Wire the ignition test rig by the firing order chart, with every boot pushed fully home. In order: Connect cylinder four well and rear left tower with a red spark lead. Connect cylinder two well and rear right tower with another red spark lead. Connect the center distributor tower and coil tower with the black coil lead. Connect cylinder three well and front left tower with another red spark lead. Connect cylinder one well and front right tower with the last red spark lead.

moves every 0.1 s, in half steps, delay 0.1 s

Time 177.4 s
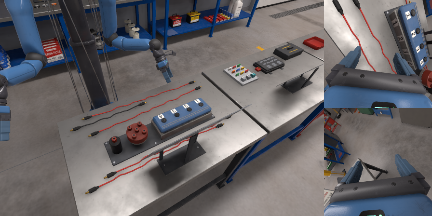C548 R345657344513556418408537512094e333647469 L520690484544581462482466408094e421650539

hold
B502502501
B506508503
B512517505
B518525508
B524532510
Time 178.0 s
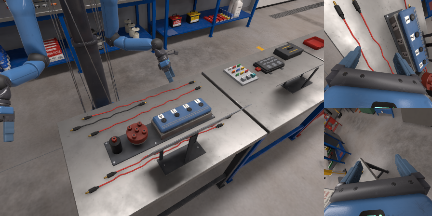C548 R352656343514556418408538510094e338647467 L525689485545581462483466407094e425650538

B528538512
B531543514
B533546515
B534548515
B534547515
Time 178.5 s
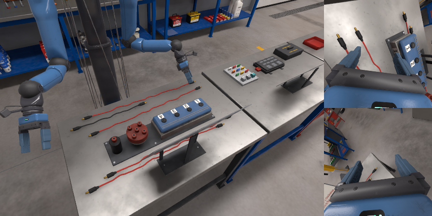C548 R391657335518556419407537506094e368647459 L557690485547581465488466407094e451650534

B533546515
B531544515
B528539513
B525533511
B520526509
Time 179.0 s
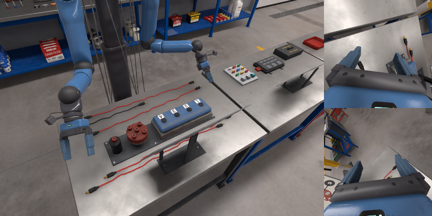C548 R432657329522557420407537501094e402647451 L589690488548581467493466406094e481650531

B514519506
B508511503
hold
hold
hold
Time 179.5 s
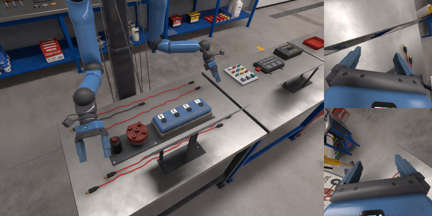C548 R443657328523556421407537499094e414647449 L598690490549581468495466406094e492650531

hold
R503500500
hold
hold
hold
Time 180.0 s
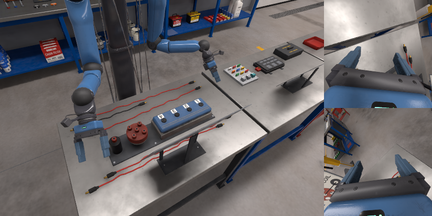C548 R443657328523556421407537499094e414647449 L597690490549581468495466406094e492650531

hold
R504522501511506499460 L508514483505496506460
R513546500523514500460 L522534462509490515460
R523568500533524500460 L536546434515484519460
R528582504540532501460 L541546411521478522500
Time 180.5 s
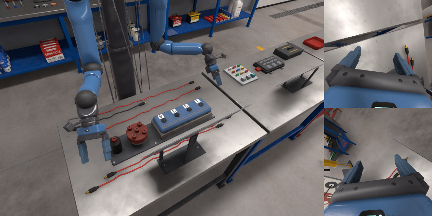C548 R444663328518565426408537511084e415646447 L600695484544586475502471404094e498651529

R523578510539538505460 L538530395525474517500
R517568518537542508463 L527510390525472510460
R510552526531546512500 L513488389524470501462
R505538529525548517500 L502470390522472494500
R504524531520548520500 L492454393520474488500
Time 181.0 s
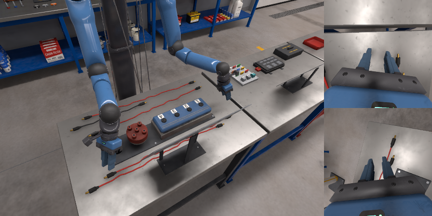C548 R450682332487586451420520556026e425640436 L609699454539592507530495405031e526646508

R505512532513548523500 L484448399516476482500
R507500531506542522500 L482450412512480481500
R505494526501534518500 L482456432509484485500
R502492520498526516500 L484464452504490488500
R501490516499518512500 L487472467502494491500
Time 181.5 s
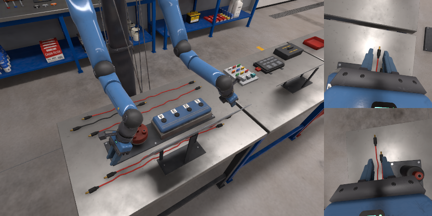C548 R451684340455584469446502584026e436633428 L605686430549583527548501412029e533633483

R500492510499510504500 L491484485501496496500
hold
R500500500
hold
hold
L500500500
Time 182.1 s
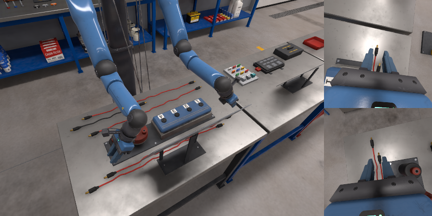C548 R451683342450582472452501588026e439631426 L603683427551581529550500413029e532631478

R500504500 L500504500
R499516502e500516500 L500516500e501516498
R499530502e500534500 L500530500e500534500
R500544500e500542500 L500544500e500542500
R501552498e501540498 L501552498e501540498
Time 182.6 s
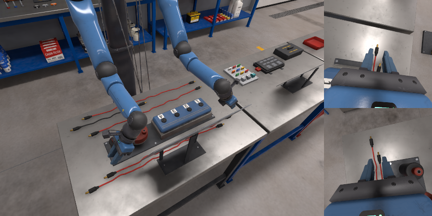C548 R451687342450582472452501588026e439635426 L603687427550581529550500413029e533634478

R500546500e501540498 L500546500e501540498
R500538500e500540500 L499538502e500540500
R499536502e500540500 L499536502e500540500
R499530502e500540500 L499532502e500540500
R500518500e500534500 L500518500e500534500
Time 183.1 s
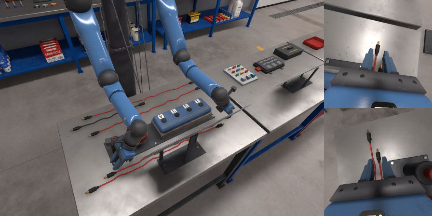C548 R451700342450582472452501587026e439646426 L603700427550581529550500413029e533646478

R500506500
hold
hold
hold
hold
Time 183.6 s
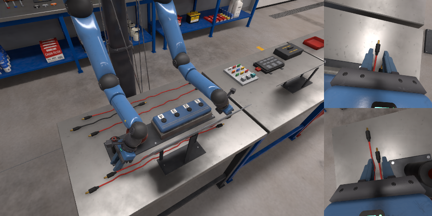C548 R451702342450582472452501587026e439650426 L603702427550581529550500413029e533650478

R491518495500498503500 L506518505
R483536489 L515536509500502500500
R479546488 L521546512
R477548487 L521550512500502500500
R480540490 L519542512
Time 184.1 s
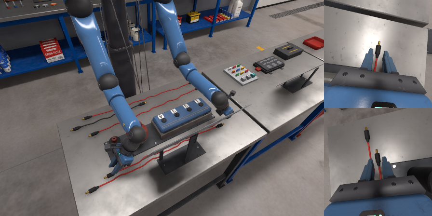C548 R448709340449581471451500587026e438649425 L606709428551581529549500413029e534649478

R486528492 L514528508
R492514497 L506514505
hold
hold
R502500501500500500474 L498498499500500500471
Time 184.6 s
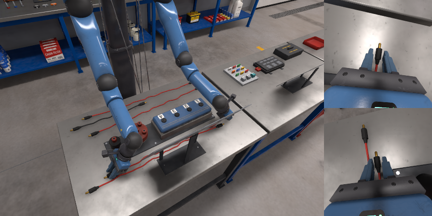C548 R444716338449581471451500587026e437648423 L609716430551581528549500413029e536648478

hold
L500500500
hold
hold
hold
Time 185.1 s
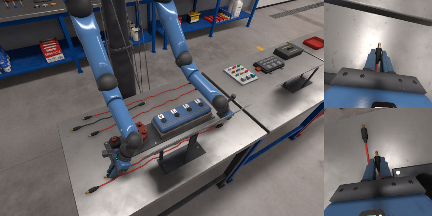C548 R445716338449581471451500587017e437648423 L609716430551581528549500413017e536648478

hold
hold
R500474500 L496474499
R503446502 L490448497499500502500
R509424512501504493500 L472432494491494505500
R517412521498510483500 L454426487480486510500
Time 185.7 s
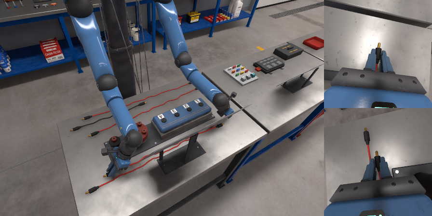C548 R445710338449581471451500587016e437649424 L608710430550582528548500413016e535650479

R523416523496518472500 L445434483472480514500
R526432522498522463500 L442444480467478517500
R527444524498524458500 L436452478464476520500
R529450528498526458500 L432458480464476520500
R529454530496526459500 L428462479462476519500
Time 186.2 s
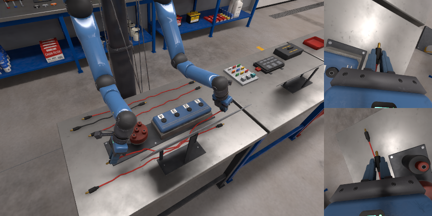C548 R451690344470592475468515593016e433653428 L593693425536593511564484425016e530655485

R531460532496524459500 L422464480462476519500
R531464535498524458500 L418468479462476519500
R532466537496524456500 L415470479461476521500
R535472540496524456500 L412474480463476522500
R534474541496524459500 L410476479464476520500
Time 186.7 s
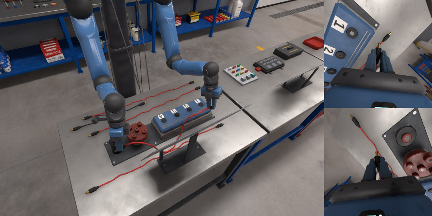C548 R460678353503597475499525597016e428658433 L571683419520596482582474450016e524661492

R534476541496524459500 L408480479462476519500
R535480543496524456500 L405482479462476519500
R533484546496522456500 L404486481462478519500
R533488546496522459500 L402490480462478519500
R534492547496524459500 L401492481462476519500
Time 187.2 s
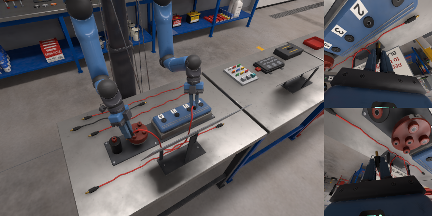C548 R470672365534588467532523592016e422664446 L545678413511587452595477480016e512667505

R534498547495524458500 L402496482462476519500
R533502546495524458500 L407504483461478518500
R531506545495522458500 L410508486461478518500
R525512540495520464500 L425514490468482515500
R518518529496516472500 L443518491476486512500
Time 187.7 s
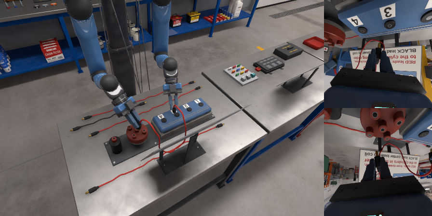C548 R479672378556568453558508581016e413670468 L519678408511567426599492509016e504670524

R514524518498508483500 L463524492485492506500
R510528513 L478528493
R507518508498500499500 L488518496
R502506501
L500500500
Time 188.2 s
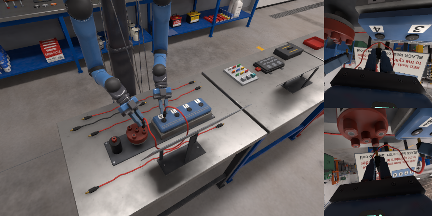C548 R483678384561558447565500576016e406670479 L509684406513558420599499516016e503670530

hold
hold
R500504500 L500504500
R501508498 L500508500
R501510498 L498510499
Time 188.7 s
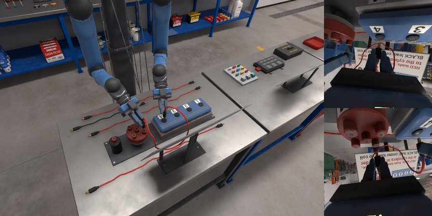C548 R482678384561559447565501576016e406670479 L509684406513558420599499516016e503670530

R500510500 L498510499499500502500
R500512500501500498500 L499510502
R502512501 L499510502
R502510501502500501500 L500510500
R500510500 L500512500503500500500
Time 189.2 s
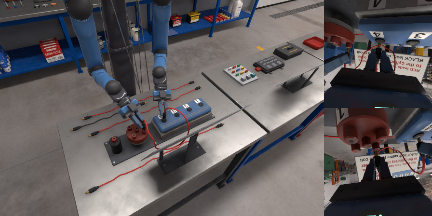C548 R483682384562558447565500576016e406670480 L508687406513558419599500516016e503670531

R500510500 L500512500
R500512500 L500512500
R500514500 L500514500
R500516500 L500516500
R501516498503500502500 L500516500
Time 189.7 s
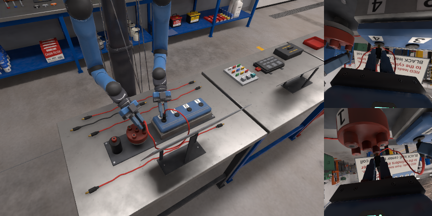C548 R483684384562558447565500576016e406670480 L508690406513558420599500516016e503670531

R501518498 L500518500504500501500
R501522498 L501522498
R501526498504500505500 L500526497
R501530498 L500530497509500502500
R501530498506498505500 L500528497
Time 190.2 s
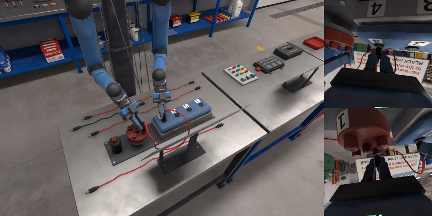C548 R483685384561558446565501576016e406670480 L508691406513558419599500516016e503670532

hold
hold
R501522498 L501520498
R501516498506500505500 L501516498506500502500
R501512498505500504500 L500510500504500501500
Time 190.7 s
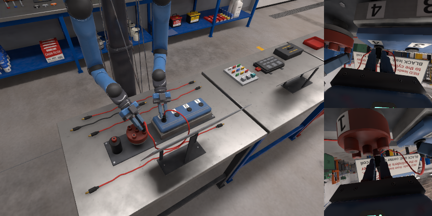C548 R483686384562558447565501576016e406670480 L508692406513558420599500516016e503670531

R501506498503500502500 L500506500502500501500
R500502500502500501500 L500500500
R500498500 L500498500
R500496500 L500496500500500500500
R500496500500500500500
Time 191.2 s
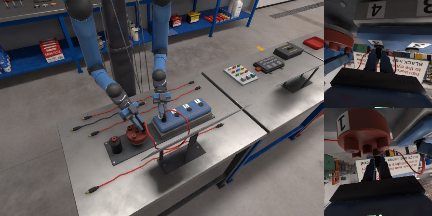C548 R483686384561559447565500576016e405670481 L508692406513558420599500516016e503670532

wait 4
R499498502 L499498502500500500500
hold
R499498502500500500500
hold
R499498502500500500516 L499498502500500500516
hold
hold
hold
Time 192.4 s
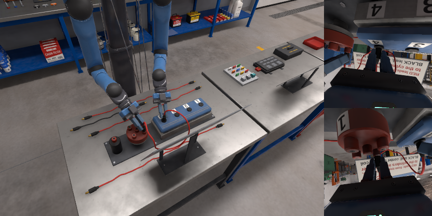C548 R483686384561559448565500576016e405670481 L508692406513559420599500516016e503670532

hold
hold
L503502502
R484490505 L508490516500502500500
R464476507499496504500 L515476532502504497500
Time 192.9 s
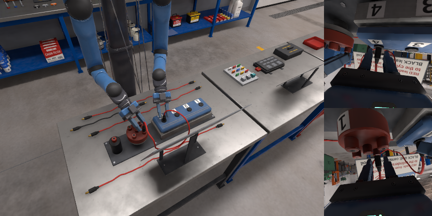C548 R482685384561559447565500576032e405670481 L509691406513559420599500516032e503670532

R452478496500488520500 L530474536513512490500
R451486482500480536500 L545482530525522484500
R453494466501476544500 L559490518533528480500
R454502454503474545500 L567496509534528479500
R455504447503474545500 L573500504533528480500
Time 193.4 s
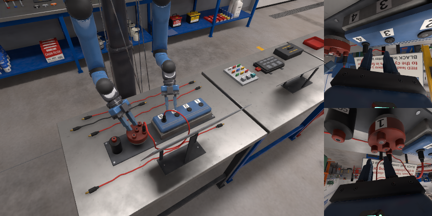C548 R469681380551574456550516585032e409670474 L520686415508572431599486497032e503670531

R455506447503476545500 L576502503534528479500
R456506446503476545500 L579502503534528479500
R457508444501476544500 L580502501534528479500
R457512441501476544500 L581504500534528479500
R459514438500474546500 L582506498533528480500
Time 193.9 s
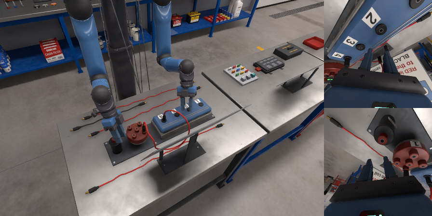C548 R457683364525591467518529594032e417667452 L542687415508589455589473463032e509668511

R461514437500474546500 L585508495532528479500
R461516437501476544500 L583510494533528477500
R461518437501476544500 L582510495533528477500
R462520438498476544500 L581510497533528477500
R464522439498476544500 L579514496533528477500
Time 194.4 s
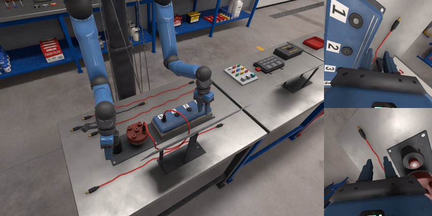C548 R446688346492595471481527594032e424660435 L565690414518597482569474432032e520662493

R465522440501474544500 L578516494532528479500
R468526440501474544500 L576518493532528479500
R470528444500476543500 L569520493532528479500
R476528456498478539500 L556520493528524481500
R483526467497480530500 L542518495522520484500
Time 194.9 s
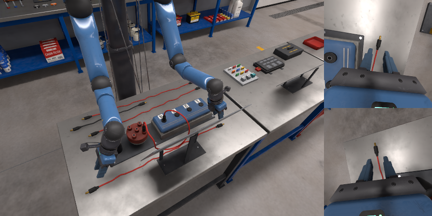C548 R436695330461586466451511586032e429652424 L586695413534594505544489411032e528653481

R488526476498488519500 L530522498514512488500
R494528485498496509500 L518524499505506494500
R496518492 L508518499
R498506499
hold
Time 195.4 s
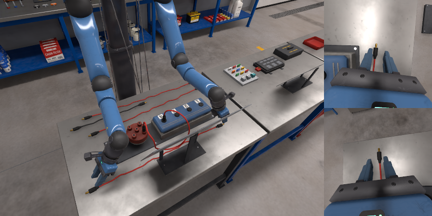C548 R434702325452580462444505582032e432648420 L592700412541591511535495407032e530650477

hold
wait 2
R494520495 L499520502500502500500
R485538491 L500542503
R478548486 L500554503500502500500
R478550483501498498500 L499556502500504500500
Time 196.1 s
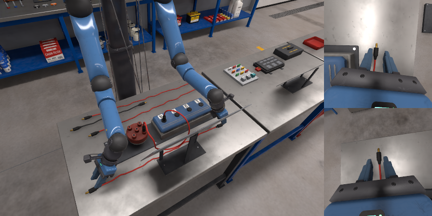C548 R432706324453580462444505583032e431648419 L592705412541591510535495406032e530650477

R481542488 L499548502
R487528490500500500500 L500534500
R494514495 L500516500
R498502499
hold
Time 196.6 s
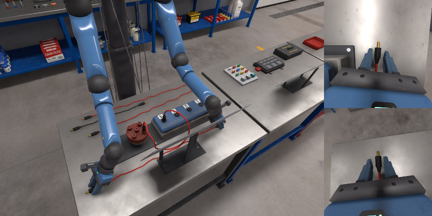C548 R428716320453580463443505582032e431643414 L592716412541591509533495406032e531649476

R499500502500500500468 L499498502500500500468
hold
L500500500
hold
R502498501
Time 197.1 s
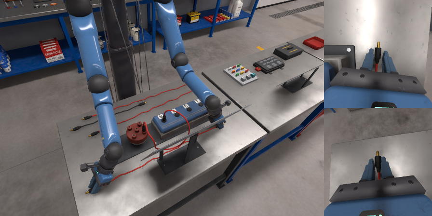C548 R428716320453580463443505582017e431643414 L592716413541591509533495406020e530649477

hold
hold
R500500500
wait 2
R502474501 L497474500
R504446505500500497500 L493446502497498500500
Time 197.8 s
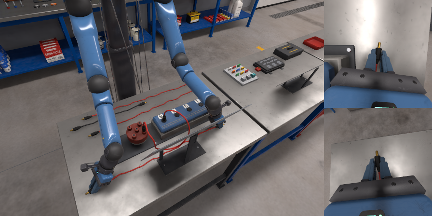C548 R428716320453580463443505582017e431643414 L592716412541591509533495406016e531649476

R510422513499504492500 L485430503489492507500
R517410523499510484500 L476426504480484512500
R525416530499518472500 L475432503472478516500
R529432530499524462500 L472446504467474520500
R532444530502524458500 L470456502463472522500
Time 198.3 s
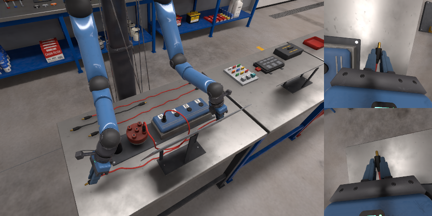C548 R432696325462585465451513586017e428650421 L588698413534594500544484412016e529654482

R533452533500524457500 L469460504463474522500
R533456539500526457500 L468462505464474523500
R535458543500526457500 L465464509466472521500
R536462545500526457500 L463468509466474521500
R537466547500526457500 L461472511463474522500
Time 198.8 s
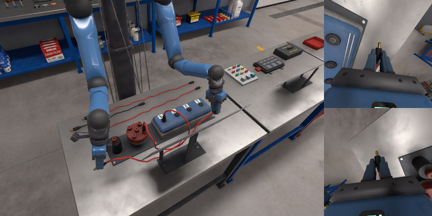C548 R441682335491595470481528594017e425653424 L579687414518595473570468436016e526660493

R539472548499524456500 L462474513463474522500
R538474549499524456500 L460476512464474520500
R538476552500526457500 L459478514464474520500
R540480553500526457500 L458482515463474522500
R541484555499524456500 L457486517463474522500
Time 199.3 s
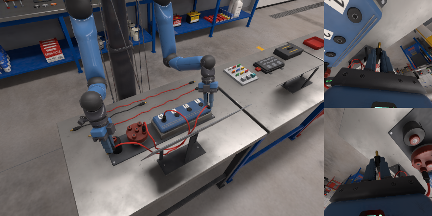C548 R452674349522592467516530594017e420660435 L567680417511583445589467468016e518667508

R540488556499524456500 L457488517464472520500
R537492557499524456500 L457492517464474520500
R537496557498524458500 L455498518464474520500
R537502557499524459500 L457502520464474520500
R535508555499522459500 L460506519464474520500
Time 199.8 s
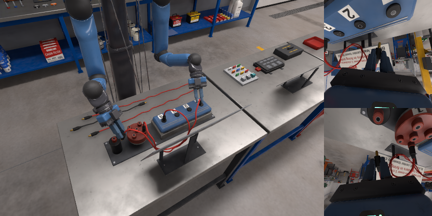C548 R463671364548577457548517586016e415668455 L555678422514562423598481503016e503670528

R528512545498520463500 L467512517468478518500
R520516536498516470500 L473516515475482513500
R514524524499508482500 L480524510484490508500
R512528514 L485528503493496502500
R508518506 L493518499
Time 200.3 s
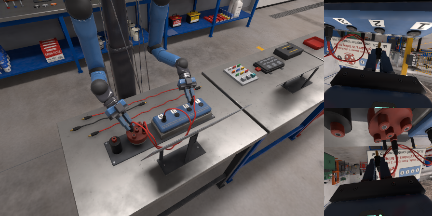C548 R470675376561560448565501576016e409670476 L546682427522542412597499524016e492668545

hold
hold
R499500502
hold
hold
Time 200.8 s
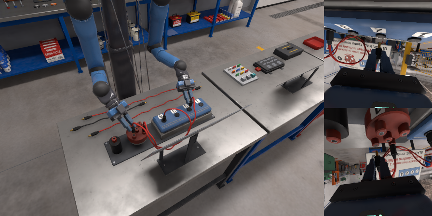C548 R471678377561560448564500576016e408670477 L546684426523542412597499524016e492667547

L500500500
R500502500 L500502500
R500506500500502500500 L500506500
R500510500 L500508500499500502500
R499510502 L499508502
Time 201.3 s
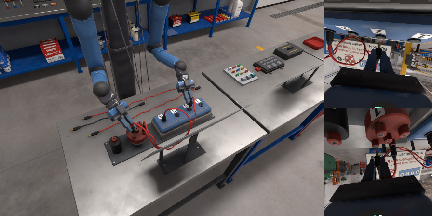C548 R471679377561560448565500576016e408670478 L546685426522542412597499524016e492667547

R499510502 L499510502
R500510500 L500510500
R501510498499502502500 L500510500
R500510500 L500510500
R502510501502500501500 L500510500502500501500
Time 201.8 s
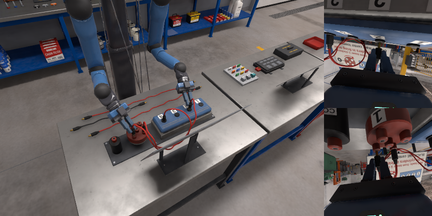C548 R470682377560560447566501575016e407670479 L545688427522542412597500524016e491667547

R502510501 L500510500
R500512500 L500512500
R500516500 L500514500
R500518500 L500518500
R500518500503500502500 L500518500504500501500
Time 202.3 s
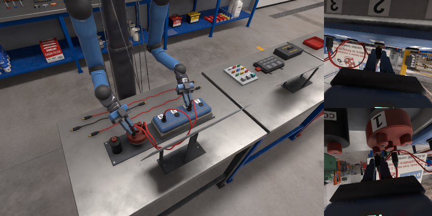C548 R471684377560560447566501575016e407670479 L546690426522542412597500524016e492667547

R500522500 L500520500
R500524500 L500524500506500502500
R501528498505500506500 L500528500
R501532498 L501530498509500502500
L500524500
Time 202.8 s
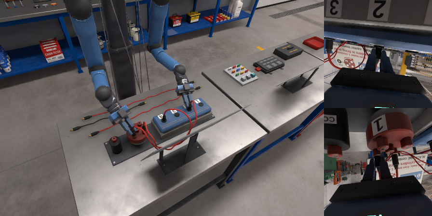C548 R471686377560560447566501575017e407670480 L546692427523541412597500525016e492667547

hold
R501522498 L500520500
R500516500506498505500 L500516500506500502500
R500512500505498504500 L500510500
R500506500503500502500 L500504500503500502500
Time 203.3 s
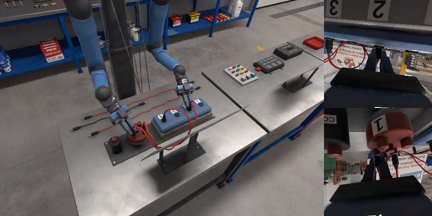C548 R471686377560559447566501576016e407670480 L545692426523541412597499525016e492667547

R500500500502500501500 L500500500502500501500
R500498500 L500496500
R500496500500500500500 L500494500500500500500
hold
hold
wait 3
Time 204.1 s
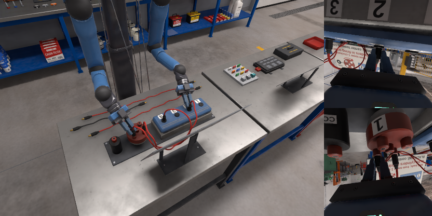C548 R471686377560560447565501576016e407670480 L546692426523542412597500525016e492667547

R499498502 L499498502500500500500
hold
R499498502500500500500
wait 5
R499498502500500500513 L499498502500500500513
hold
hold
hold
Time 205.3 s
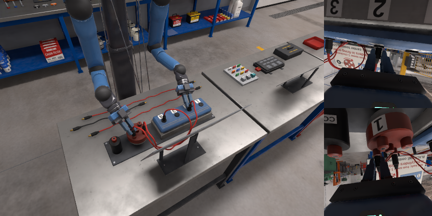C548 R471686377560560448565500576016e407670480 L546691426523543412597500525026e492667547

hold
L500502500
R496498502498500499500 L499498502
R478486508496500499500 L492482514494500498500
R458474515495498504500 L479466524494502495500
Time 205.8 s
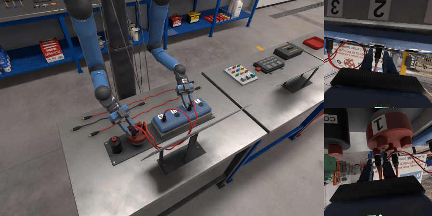C548 R470685377560560447565501576029e407670480 L545691427523543412597500525029e492667547

R441476515495488519500 L461454521505510486500
R432484506496478535500 L447450507517518478500
R435494493500476543500 L442454490522520474500
R438502485500478546500 L442460477524518476500
R439504481502478547500 L441466472524518476500
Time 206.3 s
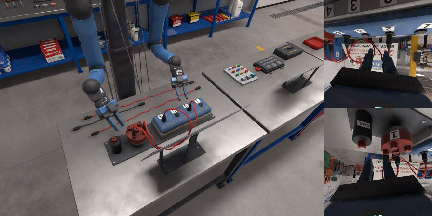C548 R454680379553570452553517583029e408670479 L534679430520547414598483513029e493666553

R439506478502478547500 L439468468527520475500
R437508477502478547500 L437472467527520475500
R437510477504480546500 L439476465527518478500
R438512475504480546500 L440480463527518478500
R440514473504480546500 L441484462528518476500
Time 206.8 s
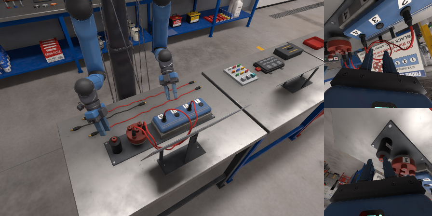C548 R437682373526589462523533592029e411669464 L517671421518563424591461489029e503670537

R442516473504480546500 L444488461530518478500
R442518473504480546500 L445492463530518478500
R442518473506480548500 L447496464530518478500
R444518474507480546500 L449498465530518478500
R447520474507480546500 L452500468529518479500
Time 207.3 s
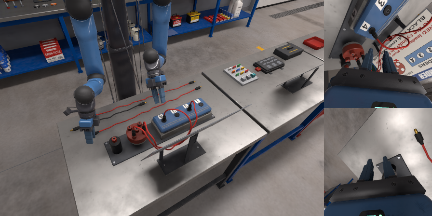C548 R421687365492594468489531594029e413668455 L501668410523578441576448461029e500668509

R450524474508480545500 L456506468530518481500
R451526475508478545500 L459512471532516479500
R454526477508478542500 L464514475529516479500
R465524480507482536500 L472516481525514484500
R475524486508486529500 L481516488520510488500
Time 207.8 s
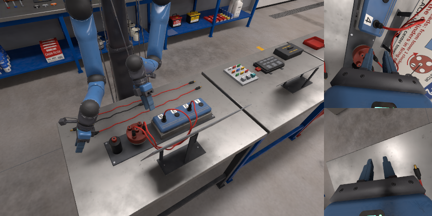C548 R406694358459586470460512591029e414667450 L489671401532587461557450435029e491661490

R483528492507490518500 L488520493513506493500
R490528497505496506500 L491522495507502498500
R496516499 L494514498503502500500
hold
R500498500500500500500 L500500500500500500500
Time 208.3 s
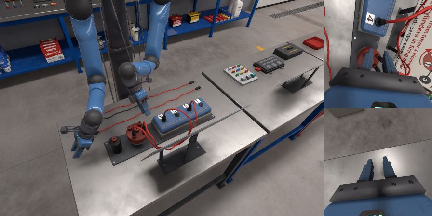C548 R402701356449581472452501588029e415666449 L486676399535589470550455426029e489658485

hold
B499500500
R502500501 B492502500
B479505500
B465508500
B455510500
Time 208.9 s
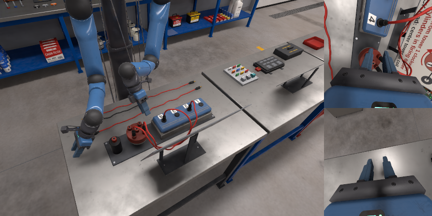C548 R401702359449582473452500588029e414666453 L485677402535589471550455426029e487658489

B448512501
B444513501
B443513500
B448512500
B455510500
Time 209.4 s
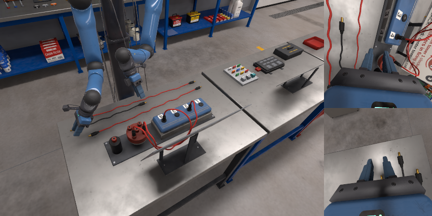C548 R393700389449581472452501588029e405666482 L476675432535588470550455426029e479658518

B464508500
B477505500
B490502500
hold
hold
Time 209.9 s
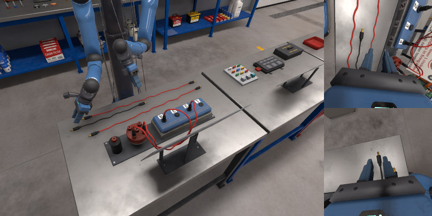C548 R388700406449581471452501588029e400666499 L471675450536588469550454427029e474658534

hold
hold
hold
hold
hold
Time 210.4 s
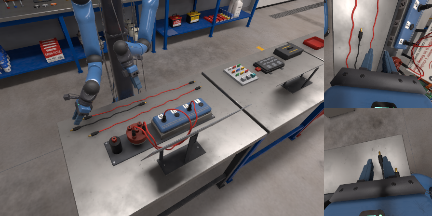C548 R388701405449581472452500588029e400666498 L472676448535589470550455426029e474658534

hold
hold
L496526495514502495503
L493552492527504491500
R498500503 L492566497540504488500
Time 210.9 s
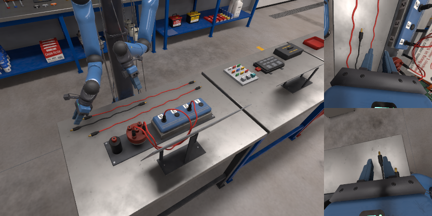C548 R388701405449581472452500588029e400666498 L471678448537589474549457424029e474657533

R499502502500498500500 L496576502548504487500
R499502502 L498572509548506487500
R500502500 L502558520545506487500
L503542525539504489500
R499500502 L504526524529502492500
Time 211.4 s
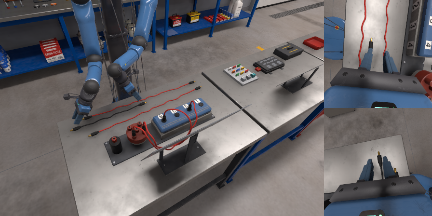C548 R388701405449581472451500587029e400666499 L471697449548587510542488410032e469647519

L504512518518502496500
R500498503502498501500 L501504508
hold
R500500500500500500500
hold
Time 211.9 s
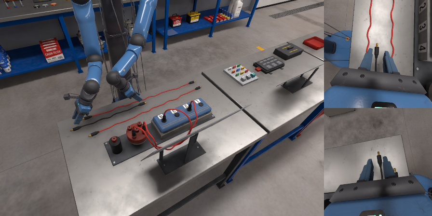C548 R388701406449581472451500587029e400666499 L471701453551583523540500409032e467642514

R497510500 L503510502
R494528498 L506528505
R490544497 L509544507
R488554496 L512554507
R488550496 L511552506
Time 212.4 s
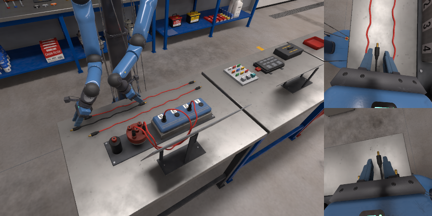C548 R386707405449581472451500587029e400667499 L473707454551583523540500409032e468642515

R491538495498500499500 L508540503
R495524496 L506524502
hold
R499500502
hold
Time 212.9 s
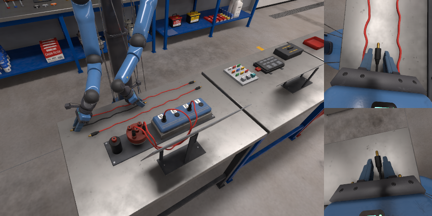C548 R384716404450581471451500587029e399667499 L475716455551583523540500409032e468641513

R500498500500500500470 L500500500500500500468
hold
R500500500
hold
hold
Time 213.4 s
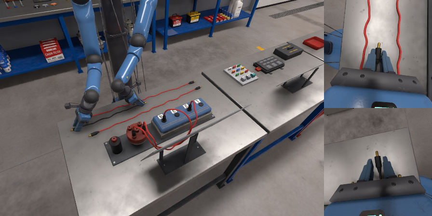C548 R384716404450581471451500587029e399667499 L475716454551583523540500409017e468641513

hold
hold
hold
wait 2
R503476500 L498476499492500501500
R504452498 L500452497482500501500
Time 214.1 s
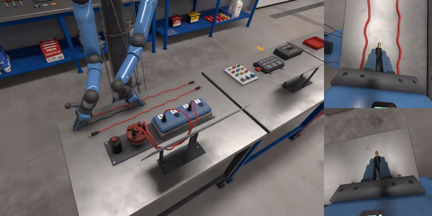C548 R384716404450581471451500587016e399667499 L475716454551583522541499409016e468641513

R512432497499504494500 L501436493473498502500
R523418493500508487500 L499422484465494506500
R532420485498512476500 L497424478461490511500
R537430478497520465500 L499436472458488515500
R541440476498524460500 L500446467457486520500
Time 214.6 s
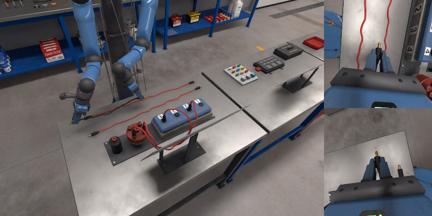C548 R390696401459587473458508591016e400665494 L474697450544590497546474415016e472653526

R545448474496524459500 L500452467458484521500
R548454474495524458500 L500456464457484522500
R550458475498524458500 L499458462456486524500
R551460474498524458500 L499460459459484524500
R555464472495524458500 L500462454460484525500
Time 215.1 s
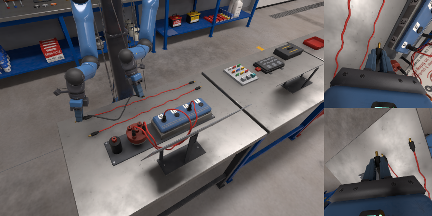C548 R403682394491597477487522597016e400659481 L474684440528589465565456438016e477658533

R556470470495524458500 L500466452461486528500
R555472469495522458500 L500468447461486528500
R556474470495522458500 L500470444462484529500
R558478471495524458500 L500474442464482530500
R558482471495524458500 L499478436464482530500
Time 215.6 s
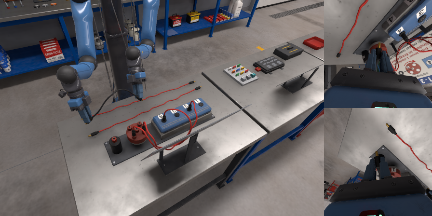C548 R419674386524593471520525595016e399655475 L474675425513577437585458467016e480660535

R557486469495524458500 L499480433465482531500
R557490469495524458500 L498484428467480533500
R559494470495524458500 L497488422468478531500
R558502471495524458500 L498496418471476531500
R555508475495524458500 L498504415474474533500
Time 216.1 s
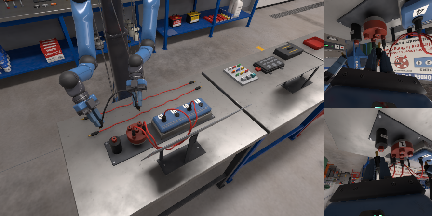C548 R436672377550576459550514586016e399656475 L474671405508556418598481496016e482658531

R546512477495522461500 L497514422484474528500
R536516483495518468500 L496524436494478521500
R526522490496512479500 L496526456504486511500
R519528492 L497524478513494503500
R512522497 L497516490513500500500
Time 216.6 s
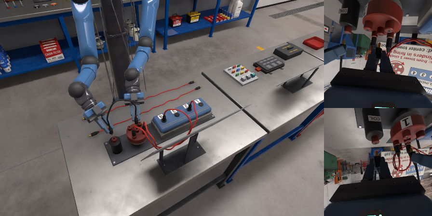C548 R446676372562558447565499576016e400659480 L474676387514552416599500516016e479647517

R506508499 L500506497
hold
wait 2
R499500502
hold
R500500503
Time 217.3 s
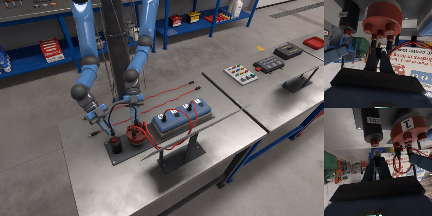C548 R448678372562558447565500576016e401659480 L474678386513555418599500516016e479644514

hold
R499498502
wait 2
R500500500 L500500500
R500504500 L500504500
R500508500 L500508500500498500500
R500510500 L500510500
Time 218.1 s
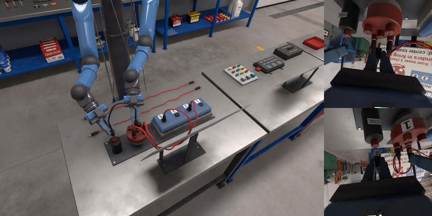C548 R447679372562558447565500576016e400659481 L474678386513555418599499516016e479644514

R498510499498502499500 L498510499502500501500
R498510499 L500510500
R500510500500500500500 L500510500
R500508500 L499510502
R500508500 L500510500
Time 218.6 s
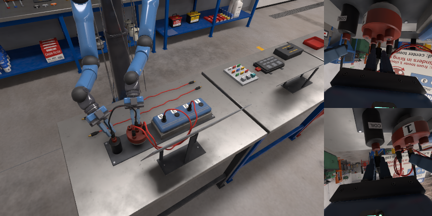C548 R447682371562558447566500576016e400659481 L474681386514556418599500516016e478643513

R500510500502500501500 L502512501503500500500
R500512500 L500512503
R500514500 L500516503
R500518500 L500520500
R500518500 L500522500
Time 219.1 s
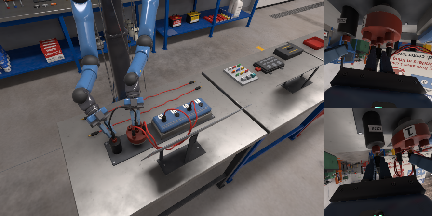C548 R447684371562558447565500576016e400659481 L473683386514556418599500516016e478643513

R500518500503500502500 L502520501504500501500
R500524500505500504500 L502524501
R500528500 L500528500507500501500
R501530498506500505500 L500532500
R501532498 L500534500
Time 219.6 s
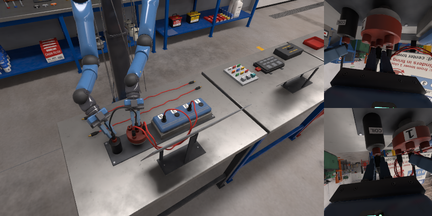C548 R447685372562557446566500575016e400659481 L473685386514555418599500516016e478642512

hold
R500520500 L500522500
R500516500503498502500 L500516500
R500510500 L502512501504500501500
R500504500503500500500 L502506501
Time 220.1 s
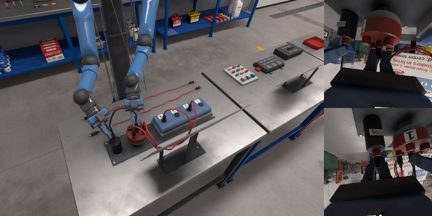C548 R447686371562558446566500576016e400659481 L473686386514556418599500516016e478642512

R500500500 L502500501500500500500
R500496500500500500500 L500498503
R499494502 L499494502
hold
hold
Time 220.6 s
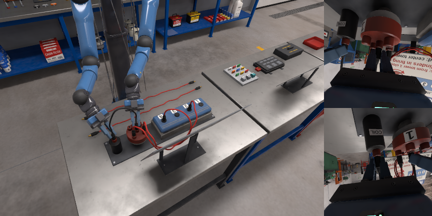C548 R447686371562558447565499576016e400660482 L473686386513556418599500516016e478644513

hold
hold
hold
R500498503 L500494503
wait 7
R500498503500500500513 L500494503498500499513
hold
hold
hold
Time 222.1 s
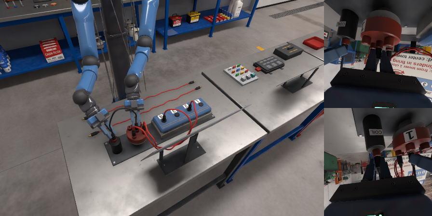C548 R447686371562558447565499576016e400659482 L473685386513556418599500516022e478643513

hold
hold
R497498500 L500502503
R486488512 L502492520497500500500
R471476528499498502500 L510482543
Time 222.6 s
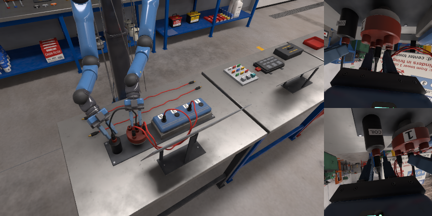C548 R447686372562558447565499576029e400660482 L474685386514556418599500516029e478644513

R463476537501490516500 L528480572508506493500
R465482539501482531500 L547480592520516488500
R470490535503478538500 L562490596528520484500
R474498530504476541500 L572498594533522480500
R476504524504476541500 L577504590534522479500
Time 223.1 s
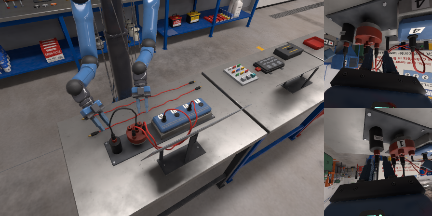C548 R438681381555570454555511583029e398661484 L483680407511564424599491506029e484657530

R477506523504476541500 L578506589534522479500
R476506524504476541500 L580508590537520478500
R478506526504476541500 L581510591537520478500
R480508522504476541500 L584512591539520479500
R480510520505478539500 L588514589540518478500
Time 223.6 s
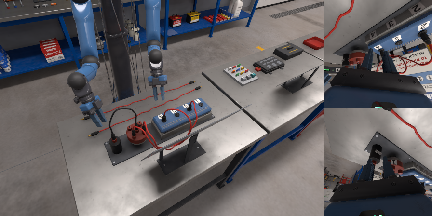C548 R431683388533588467527525593029e401659481 L504682432512583446594473479029e492661538

R480514520505478539500 L589516587540518478500
R480516520504476541500 L587518587540520478500
R481516518504476541500 L587518587540520478500
R481516518504478541500 L585518586542518479500
R482518517502478540500 L585520583542518479500
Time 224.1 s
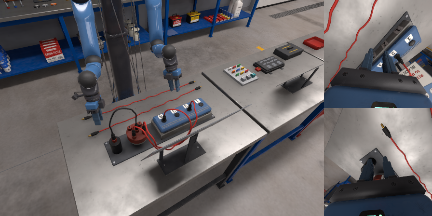C548 R426686393503597474495526596029e405658481 L528686456523594476581468451029e497663542

R483520515502476540500 L584522581542518479500
R483520515504476541500 L580522577543518480500
R485522513504478541500 L578524573543518480500
R484524511502478540500 L574526570543518483500
R484526511503478538500 L568526566543518483500
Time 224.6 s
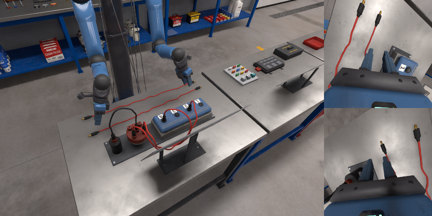C548 R421692397472592474465516593029e410660484 L550692478538592508565479427029e501663545

R487524510503480532500 L555524553537518485500
R492522507502482527500 L541524539531514489500
R494526505501490518500 L529524528522508494500
R496530502 L519526518510504500500
R499520502 L508518509
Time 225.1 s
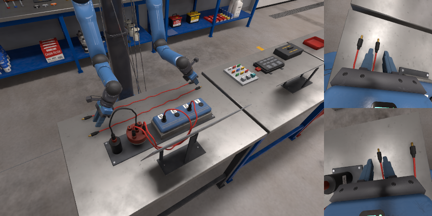C548 R418699399452582469448501585029e412661489 L564699491550582529553498415029e502664546

R499506502500500500500 L502506504
hold
hold
hold
hold
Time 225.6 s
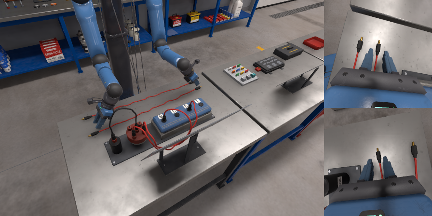C548 R418702399451581469447501585029e412661489 L565702493550582530553499415029e502664547

R501498498
hold
hold
hold
R492518497 L508518503503500500500
R483536492502498501500 L517538508
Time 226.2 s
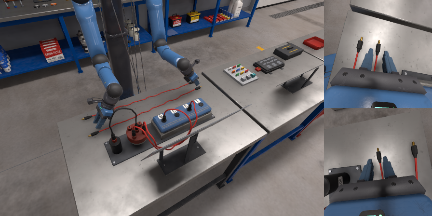C548 R418702399451581469447501585029e412661489 L565702493550581530553499415029e502664547

R479548488 L523548510
R478550486 L524550511
R481542488 L520544510
R486530492 L513530510
R492514497 L506514505
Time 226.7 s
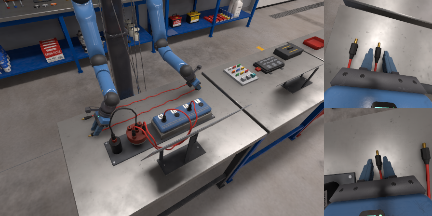C548 R412715396451581469447500585029e410661487 L571715495550581531553500415029e504664548

L502504501
hold
R500500500500500500471 L499500502500500500471
hold
L500498500
hold
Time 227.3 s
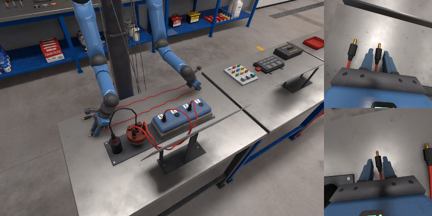C548 R412716395451581469447500585029e410661487 L571716496550581531553500415029e504664548

hold
hold
hold
hold
R502474501 L498476496
R506446502 L495450491499498502500
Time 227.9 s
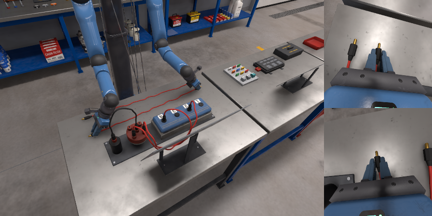C548 R412716395451581469447500585016e410661487 L572716496550581531553500415016e504664548

R517422501499504492500 L487432477491492505500
R527410501498510483500 L478426463480488510500
R537418498498518470500 L476432453472482514500
R541434496499524462500 L475444448467478517500
R544444496499526459500 L473454444464478517500
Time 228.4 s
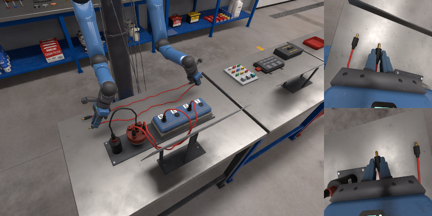C548 R418696395460587471454508588016e411660485 L567699488542588523560492421016e506662544

R546448496498524458500 L471458442462476516500
R550454498496524459500 L468462440461476518500
R550458498496526459500 L467464439462478519500
R552464498496526456500 L465466437462478519500
R554468499496524456500 L463470433461478518500
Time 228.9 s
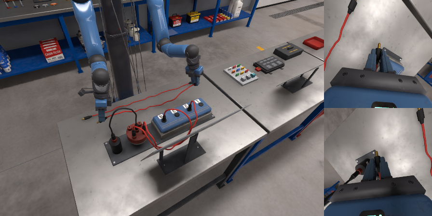C548 R431682395490596475483523596016e411656479 L559687471524597497579478442016e509659539

R556470500498524458500 L461474429462478516500
R557472499498524458500 L460476428464476517500
R558478500496524456500 L460478428461476518500
R559482503496524456500 L460482428461478518500
R559484503498524458500 L457486428461478518500
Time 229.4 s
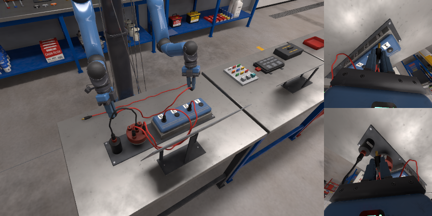C548 R447674394523592470517526595016e410657479 L548680451513593465593476471016e508659537

R559486503498524458500 L455488427461478518500
R559492503496526456500 L455492427462478516500
R559496503495526458500 L456498430462478516500
R558502504495524458500 L457506431461478518500
R552506505495524458500 L459510435462478516500
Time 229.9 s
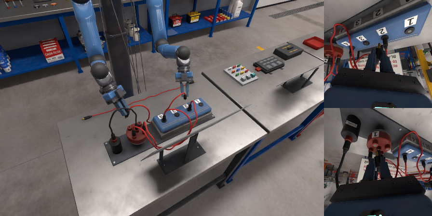C548 R463671395549576458549515586016e409661487 L536677431509577437599487499016e504660538

R542512505497520462500 L466514449467480513500
R532516505498516470500 L474520462474484510500
R523524503498510483500 L482524474485492506500
R519530502 L488526483494498501500
R510518500 L495518491
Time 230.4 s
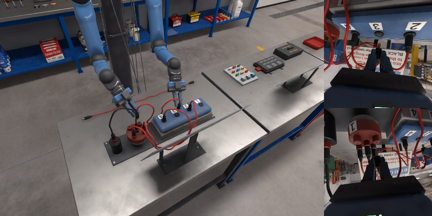C548 R474676396562558447565500576016e407665497 L528682417513559420599501516016e499662540

hold
hold
hold
hold
hold
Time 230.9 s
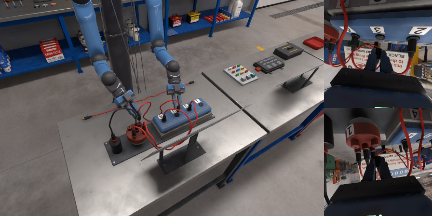C548 R476678396562558447565500576016e407665497 L527684416513558420599501516016e499662540

hold
hold
R502500501
hold
hold
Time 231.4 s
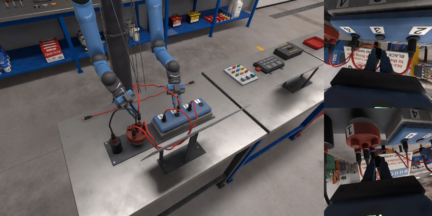C548 R476678396562558447565500576016e407665497 L527684416513559420599500516016e499662540

hold
hold
hold
R500502500 L500502500
R498506499 L499506502
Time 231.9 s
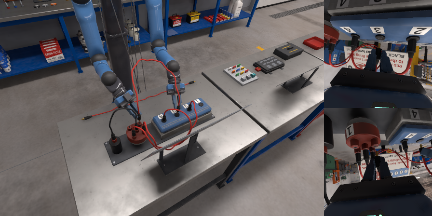C548 R476678396562558447565500576016e407665497 L527684416513559420599501516016e499662540

R498510499 L499508502
R500512500502500501500 L499510502
R500512500 L499510502501500498500
R500510500 L499510502
R500510500 L500510500
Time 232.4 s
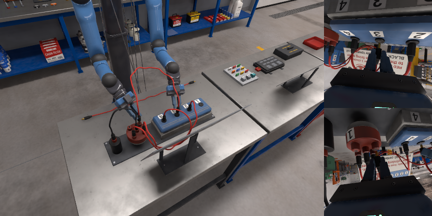C548 R476681396562559447565500576016e407665497 L527687416513559420599500516016e499662540

R500510500 L500510500
R499510502502500501500 L500510500
R500512500 L500512500
R500514500 L500514500
R500516500 L500518500504500501500
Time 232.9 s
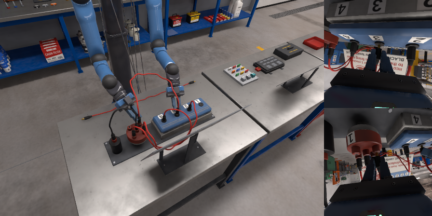C548 R476683396562558447565500576016e407665498 L527689416513558420599500516016e498662540

R500520500503500502500 L500520500
R500518500 L500518500
R500522500504500505500 L500522500504500501500
R500526500 L500526500
R500530500506500505500 L501530498509500502500
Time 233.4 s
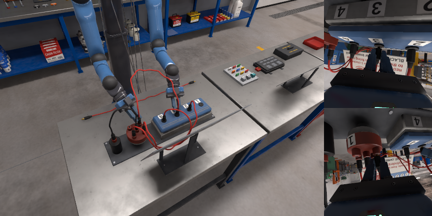C548 R476685396561558447565501576016e407665498 L527691416513558420599500516016e499662540

R501534498 L501534498
hold
R500524500 L500524500
R500520500 L500520500506500502500
R500514500505500504500 L500514500504500501500
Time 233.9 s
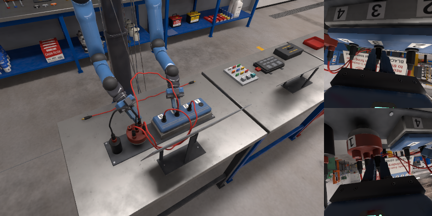C548 R476686396561558446566500576016e407665498 L527692416514558420599500516016e499662540

R500510500 L500510500
R500504500503500502500 L500504500503500500500
R500500500502500501500 L500500500500500500500
R500498500 L500496500
R500496500500500500500 L500494500
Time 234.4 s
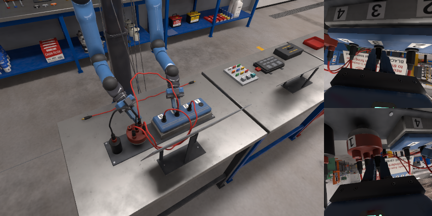C548 R476686396561558447565500576016e406666498 L527692416513558420599500516016e498662541

hold
hold
hold
hold
hold
L499498502500500500500
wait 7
R500494500498500499513 L499498502500500500513
hold
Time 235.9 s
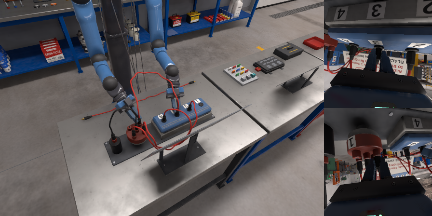C548 R476686396561559447565500576016e407666498 L527692416513559420599500516016e498662540

hold
hold
R500500503500500500500
hold
R498502503
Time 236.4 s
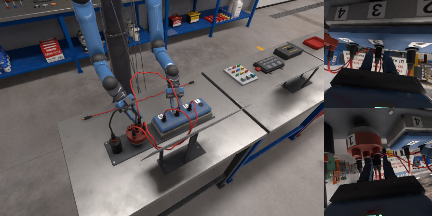C548 R476685396562558447565500576029e407665498 L527691416513559420599500516029e498662540

R483492512498500499500 L501490518496500499500
R465480526496500499500 L501476544494500498500
R446476537496492512500 L505474572507508491500
R430482544497480530500 L511478590522520482500
R424490542498476542500 L518488595531526476500
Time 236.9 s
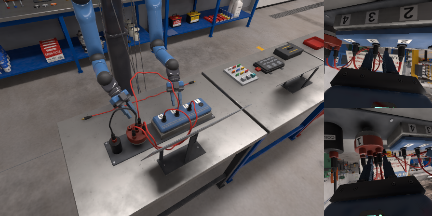C548 R467681402560561448562506578029e403667503 L528687428513561422599494512029e497665548

R429498536500476546500 L523496591537526475500
R431506530502478547500 L527502586540526475500
R430508529502478547500 L528506585540524475500
R430510529502478547500 L528506585538524477500
R431512530503480548500 L531506585540524475500
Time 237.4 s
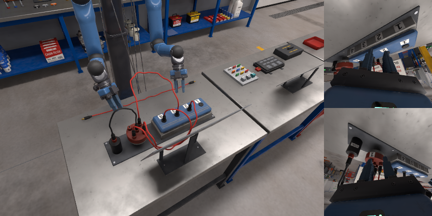C548 R447682411539582459535528589029e401668504 L534687453513581443594473482029e497667555

R432514528505480549500 L531508585541522476500
R434514527506480548500 L532510583541522476500
R433516524506480548500 L533512579543522478500
R434520523506478548500 L532514576543522478500
R437522522506480548500 L532514576543522478500
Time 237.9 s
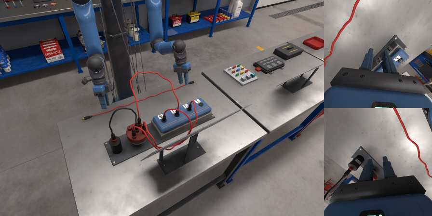C548 R428686419507594466503533594029e401668505 L542689476523594473580466450029e498668557

R437522522506480548500 L532516576543522478500
R438522521509480547500 L532516573543522480500
R441524520510480546500 L530518569543522480500
R445526518510480546500 L528520565543522480500
R449528516510480546500 L526522561545522482500
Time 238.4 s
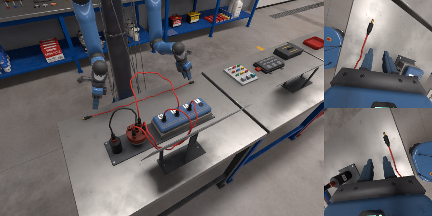C548 R411692424471591471471521594029e400669509 L551694496539592504560478423029e496668560

R458528515509480540500 L523520548539520485500
R467524510508484532500 L517520536531516489500
R477526507507490521500 L512524527522510494500
R486530505507496511500 L507526518513506500500
R495522504 L503518510507502501500
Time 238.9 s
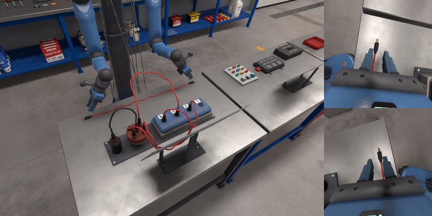C548 R401700427449582472454502589029e399669514 L556701507550583524546498411029e494669564

R499506502
L500500500
hold
R498500499 L500500500
R492514497 L506514505
R485532493 L514532508
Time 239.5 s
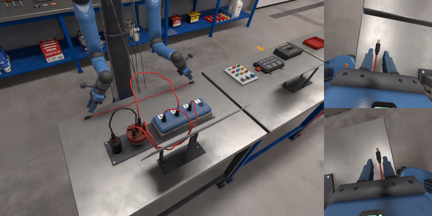C548 R401702427448581473455500589029e399669515 L556702508550583526546500411029e494669564

R479544491500498500500 L520546510
R477550490 L524552511
R480546490 L520544510500502500500
R485534493500500500500 L514532508
R491516495 L506518505
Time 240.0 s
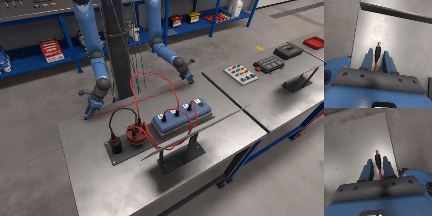C548 R395714425449581473454500589029e398670515 L561714510550583526546500411029e494669566

hold
R500500500 L500500500
R500500500500500500471 L500498500500500500471
hold
hold
L500500500
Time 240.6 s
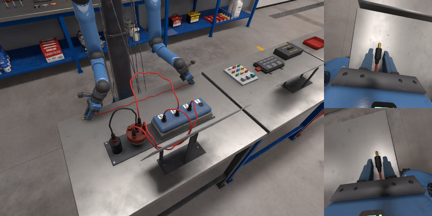C548 R394716424449581473454500589029e398670515 L562716511550583525545500411024e494669566

hold
hold
hold
hold
R502474501497500500500 L500476497497500498500
R506446499496500499500 L499448492494498495500
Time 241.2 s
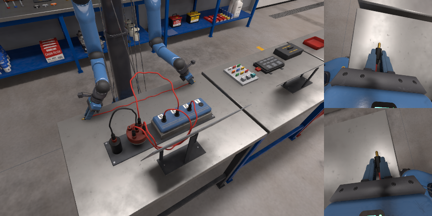C548 R394716424449581473454500589016e398670515 L562716511550583525545500411016e494669566

R518424493493504492500 L499432479484494501500
R529412485489510484500 L500428464474488505500
R538420481489514471500 L502436456467482510500
R543434478489518461500 L502446451463480515500
R545446474492520458500 L501454450461480518500
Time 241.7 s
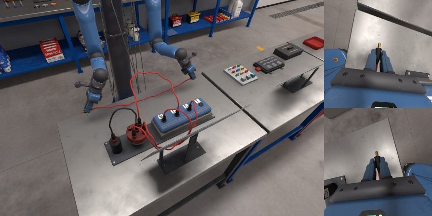C548 R400696422458585469461513591016e399669511 L562699504546588513553484417016e496669563

R548452474493520457500 L501458450460480519500
R551454474494520455500 L500460447460480519500
R554458473494518455500 L500462444460480519500
R555462472493518457500 L503466441460480519500
R556466470494518455500 L502470438461480521500
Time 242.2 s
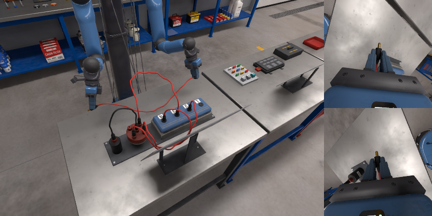C548 R414683414490594469488530595016e401667500 L562687489530594485572467439016e503667556

R557470469494518455500 L502472438461480521500
R560472468494520455500 L501474437461482521500
R562476469497520455500 L502478436463480522500
R563478468497518455500 L502480436463480522500
R564484466497518455500 L502484433461480521500
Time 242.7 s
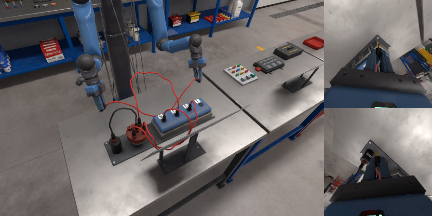C548 R431675406523590463520532592016e402664493 L563680471517588456589466468016e508665553

R564486466497520455500 L502488433462480523500
R565490465497520455500 L502492433462478523500
R567496466498520458500 L503496431463478522500
R565502469498522458500 L502502433464478523500
R562508469499522456500 L502508438466478524500
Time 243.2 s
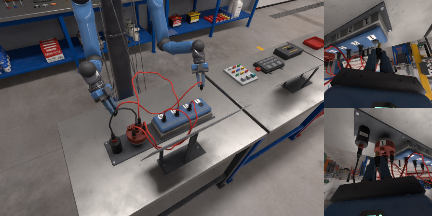C548 R450671396551574455549519585016e403664492 L564677452512570430598481497016e509664551

R551514474499520462500 L501514450470480519500
R538520481501516473500 L501518460476482514500
R527526488503510487500 L499524472490490510500
R521528493 L498526480501498506500
R511516496502500501500 L499518489
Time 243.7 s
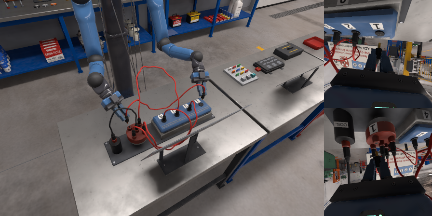C548 R462676390562558447565501576016e404665494 L564681438514555417599500516016e509664550

hold
R499500502
R499500502
hold
hold
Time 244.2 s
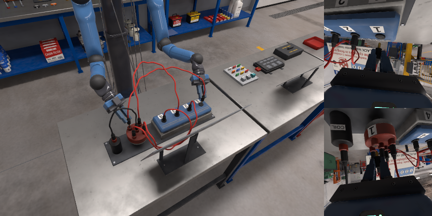C548 R464678389562558447565500576016e404664494 L564684437513556418599500516016e509663549

hold
hold
hold
hold
hold
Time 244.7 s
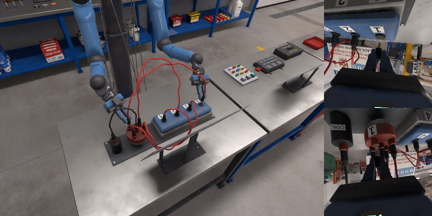C548 R464678389562558447565500576016e404664494 L564684437513556418599500516016e509663549

hold
hold
hold
hold
R500502500 L500502500
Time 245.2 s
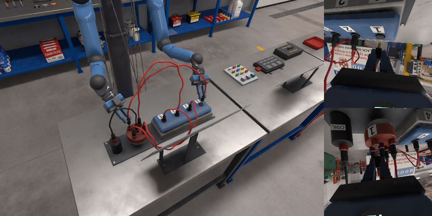C548 R464678389562558447565500576016e404664494 L564684437513556418599500516016e509663549

R500508500501500498500 L500508500
R500510500 L497510500
R499510502 L497510500
R499510502 L500510500
R500510500 L500510500503500500500
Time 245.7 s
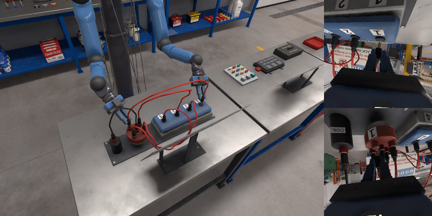C548 R464680389562558447565500576016e404664494 L564686437513556418599500516016e509663549

R500510500 L500510500
R500510500 L500510500
R500510500 L499510502
R500512500502500501500 L499512502
R500514500 L500516500
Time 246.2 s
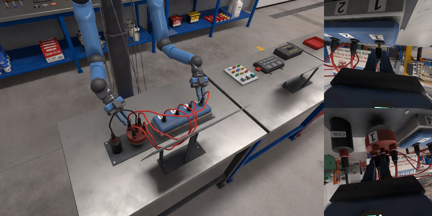C548 R464683389562558447565500576016e404665494 L564689437514556418599500516016e509663549

R500516500 L500518500
R502520501 L500518500504500501500
R502518501503500502500 L500518500
R503522500 L500522500
R503526500505500504500 L501526498506500502500
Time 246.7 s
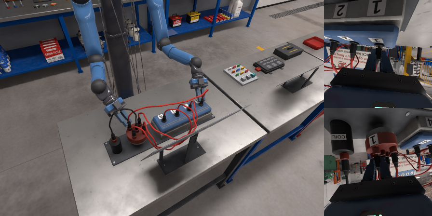C548 R464685389562558447565500576016e404665495 L564690437514556418599499516016e509663549

R503530500505500506500 L501530498
R501532498 L501534498
R501526498
L501524498
R501520498 L500520500
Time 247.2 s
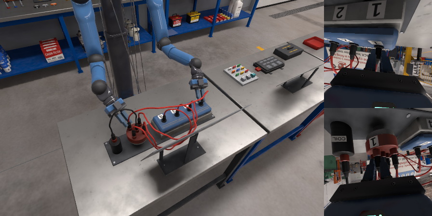C548 R464686389562557446565500576016e404665495 L564692437514555418599500516016e509663549

R501514498505500504500 L500514500506500502500
R500508500503500502500 L500510500504500501500
R500504500502500501500 L500504500
R500500500 L500500500502500501500
R500496500 L500496500
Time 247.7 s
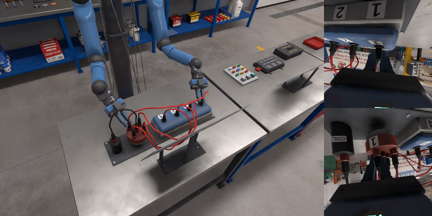C548 R464686389562558447565500576016e404665495 L564692437514556418599500516016e509664549

R500494500500500500500 L500494500500500500500
hold
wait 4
R499498502500500500500 L499498502500500500500
hold
hold
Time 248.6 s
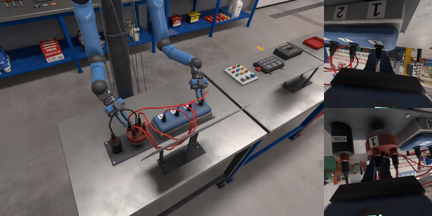C548 R464686389561559447565500576016e404665495 L564692437513557419599500516016e509663549

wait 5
R499498502500500500513 L499498502500500500513
hold
hold
L499500502
R498500503 L499500504
R485490513498500499500 L497490520498500499500
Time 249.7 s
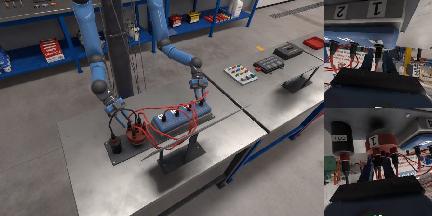C548 R464686389561558447565500576029e404665495 L564691437513557419599500516029e509663549

R468476525500500500531 L497476543500500500531
R444458540507500508500 L496458570509500502500
R425446551515500517500 L497446589520500503500
R426448546520500520500 L499448586528500504500
R439454533518500519500 L504454569528500504500
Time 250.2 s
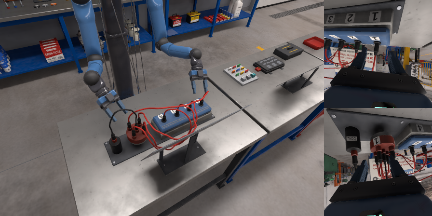C548 R452677397558564450565500576060e400667500 L563683451513562423599500516060e506666556

R457464520513498515500 L509464547522500504500
R470474510510498510500 L508474532515500504500
R484486505505500506500 L505486516
hold
R499498502 L499498502
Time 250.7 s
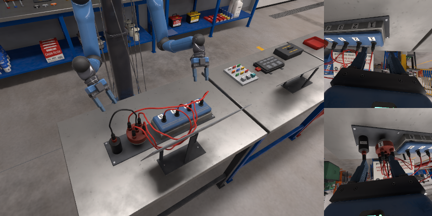C548 R441668403549576458565500576060e400665495 L564674464511575434599500517060e509665555

hold
hold
hold
hold
hold
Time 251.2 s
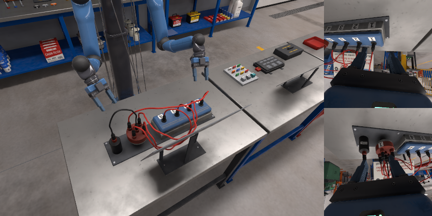C548 R440668403549576458565500576060e400665495 L564674464511575434599500516060e509665555

hold
hold
hold
hold
hold
hold
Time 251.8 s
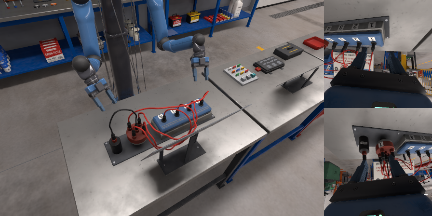C548 R440668403549576458565500576060e400665495 L564674464511575434599500516060e509665555

hold
hold
hold
hold
hold
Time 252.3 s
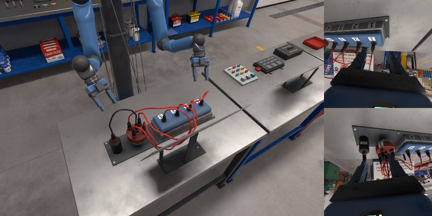C548 R441668403549576458565500576060e400665495 L564674464511575434599500516060e509665555

done
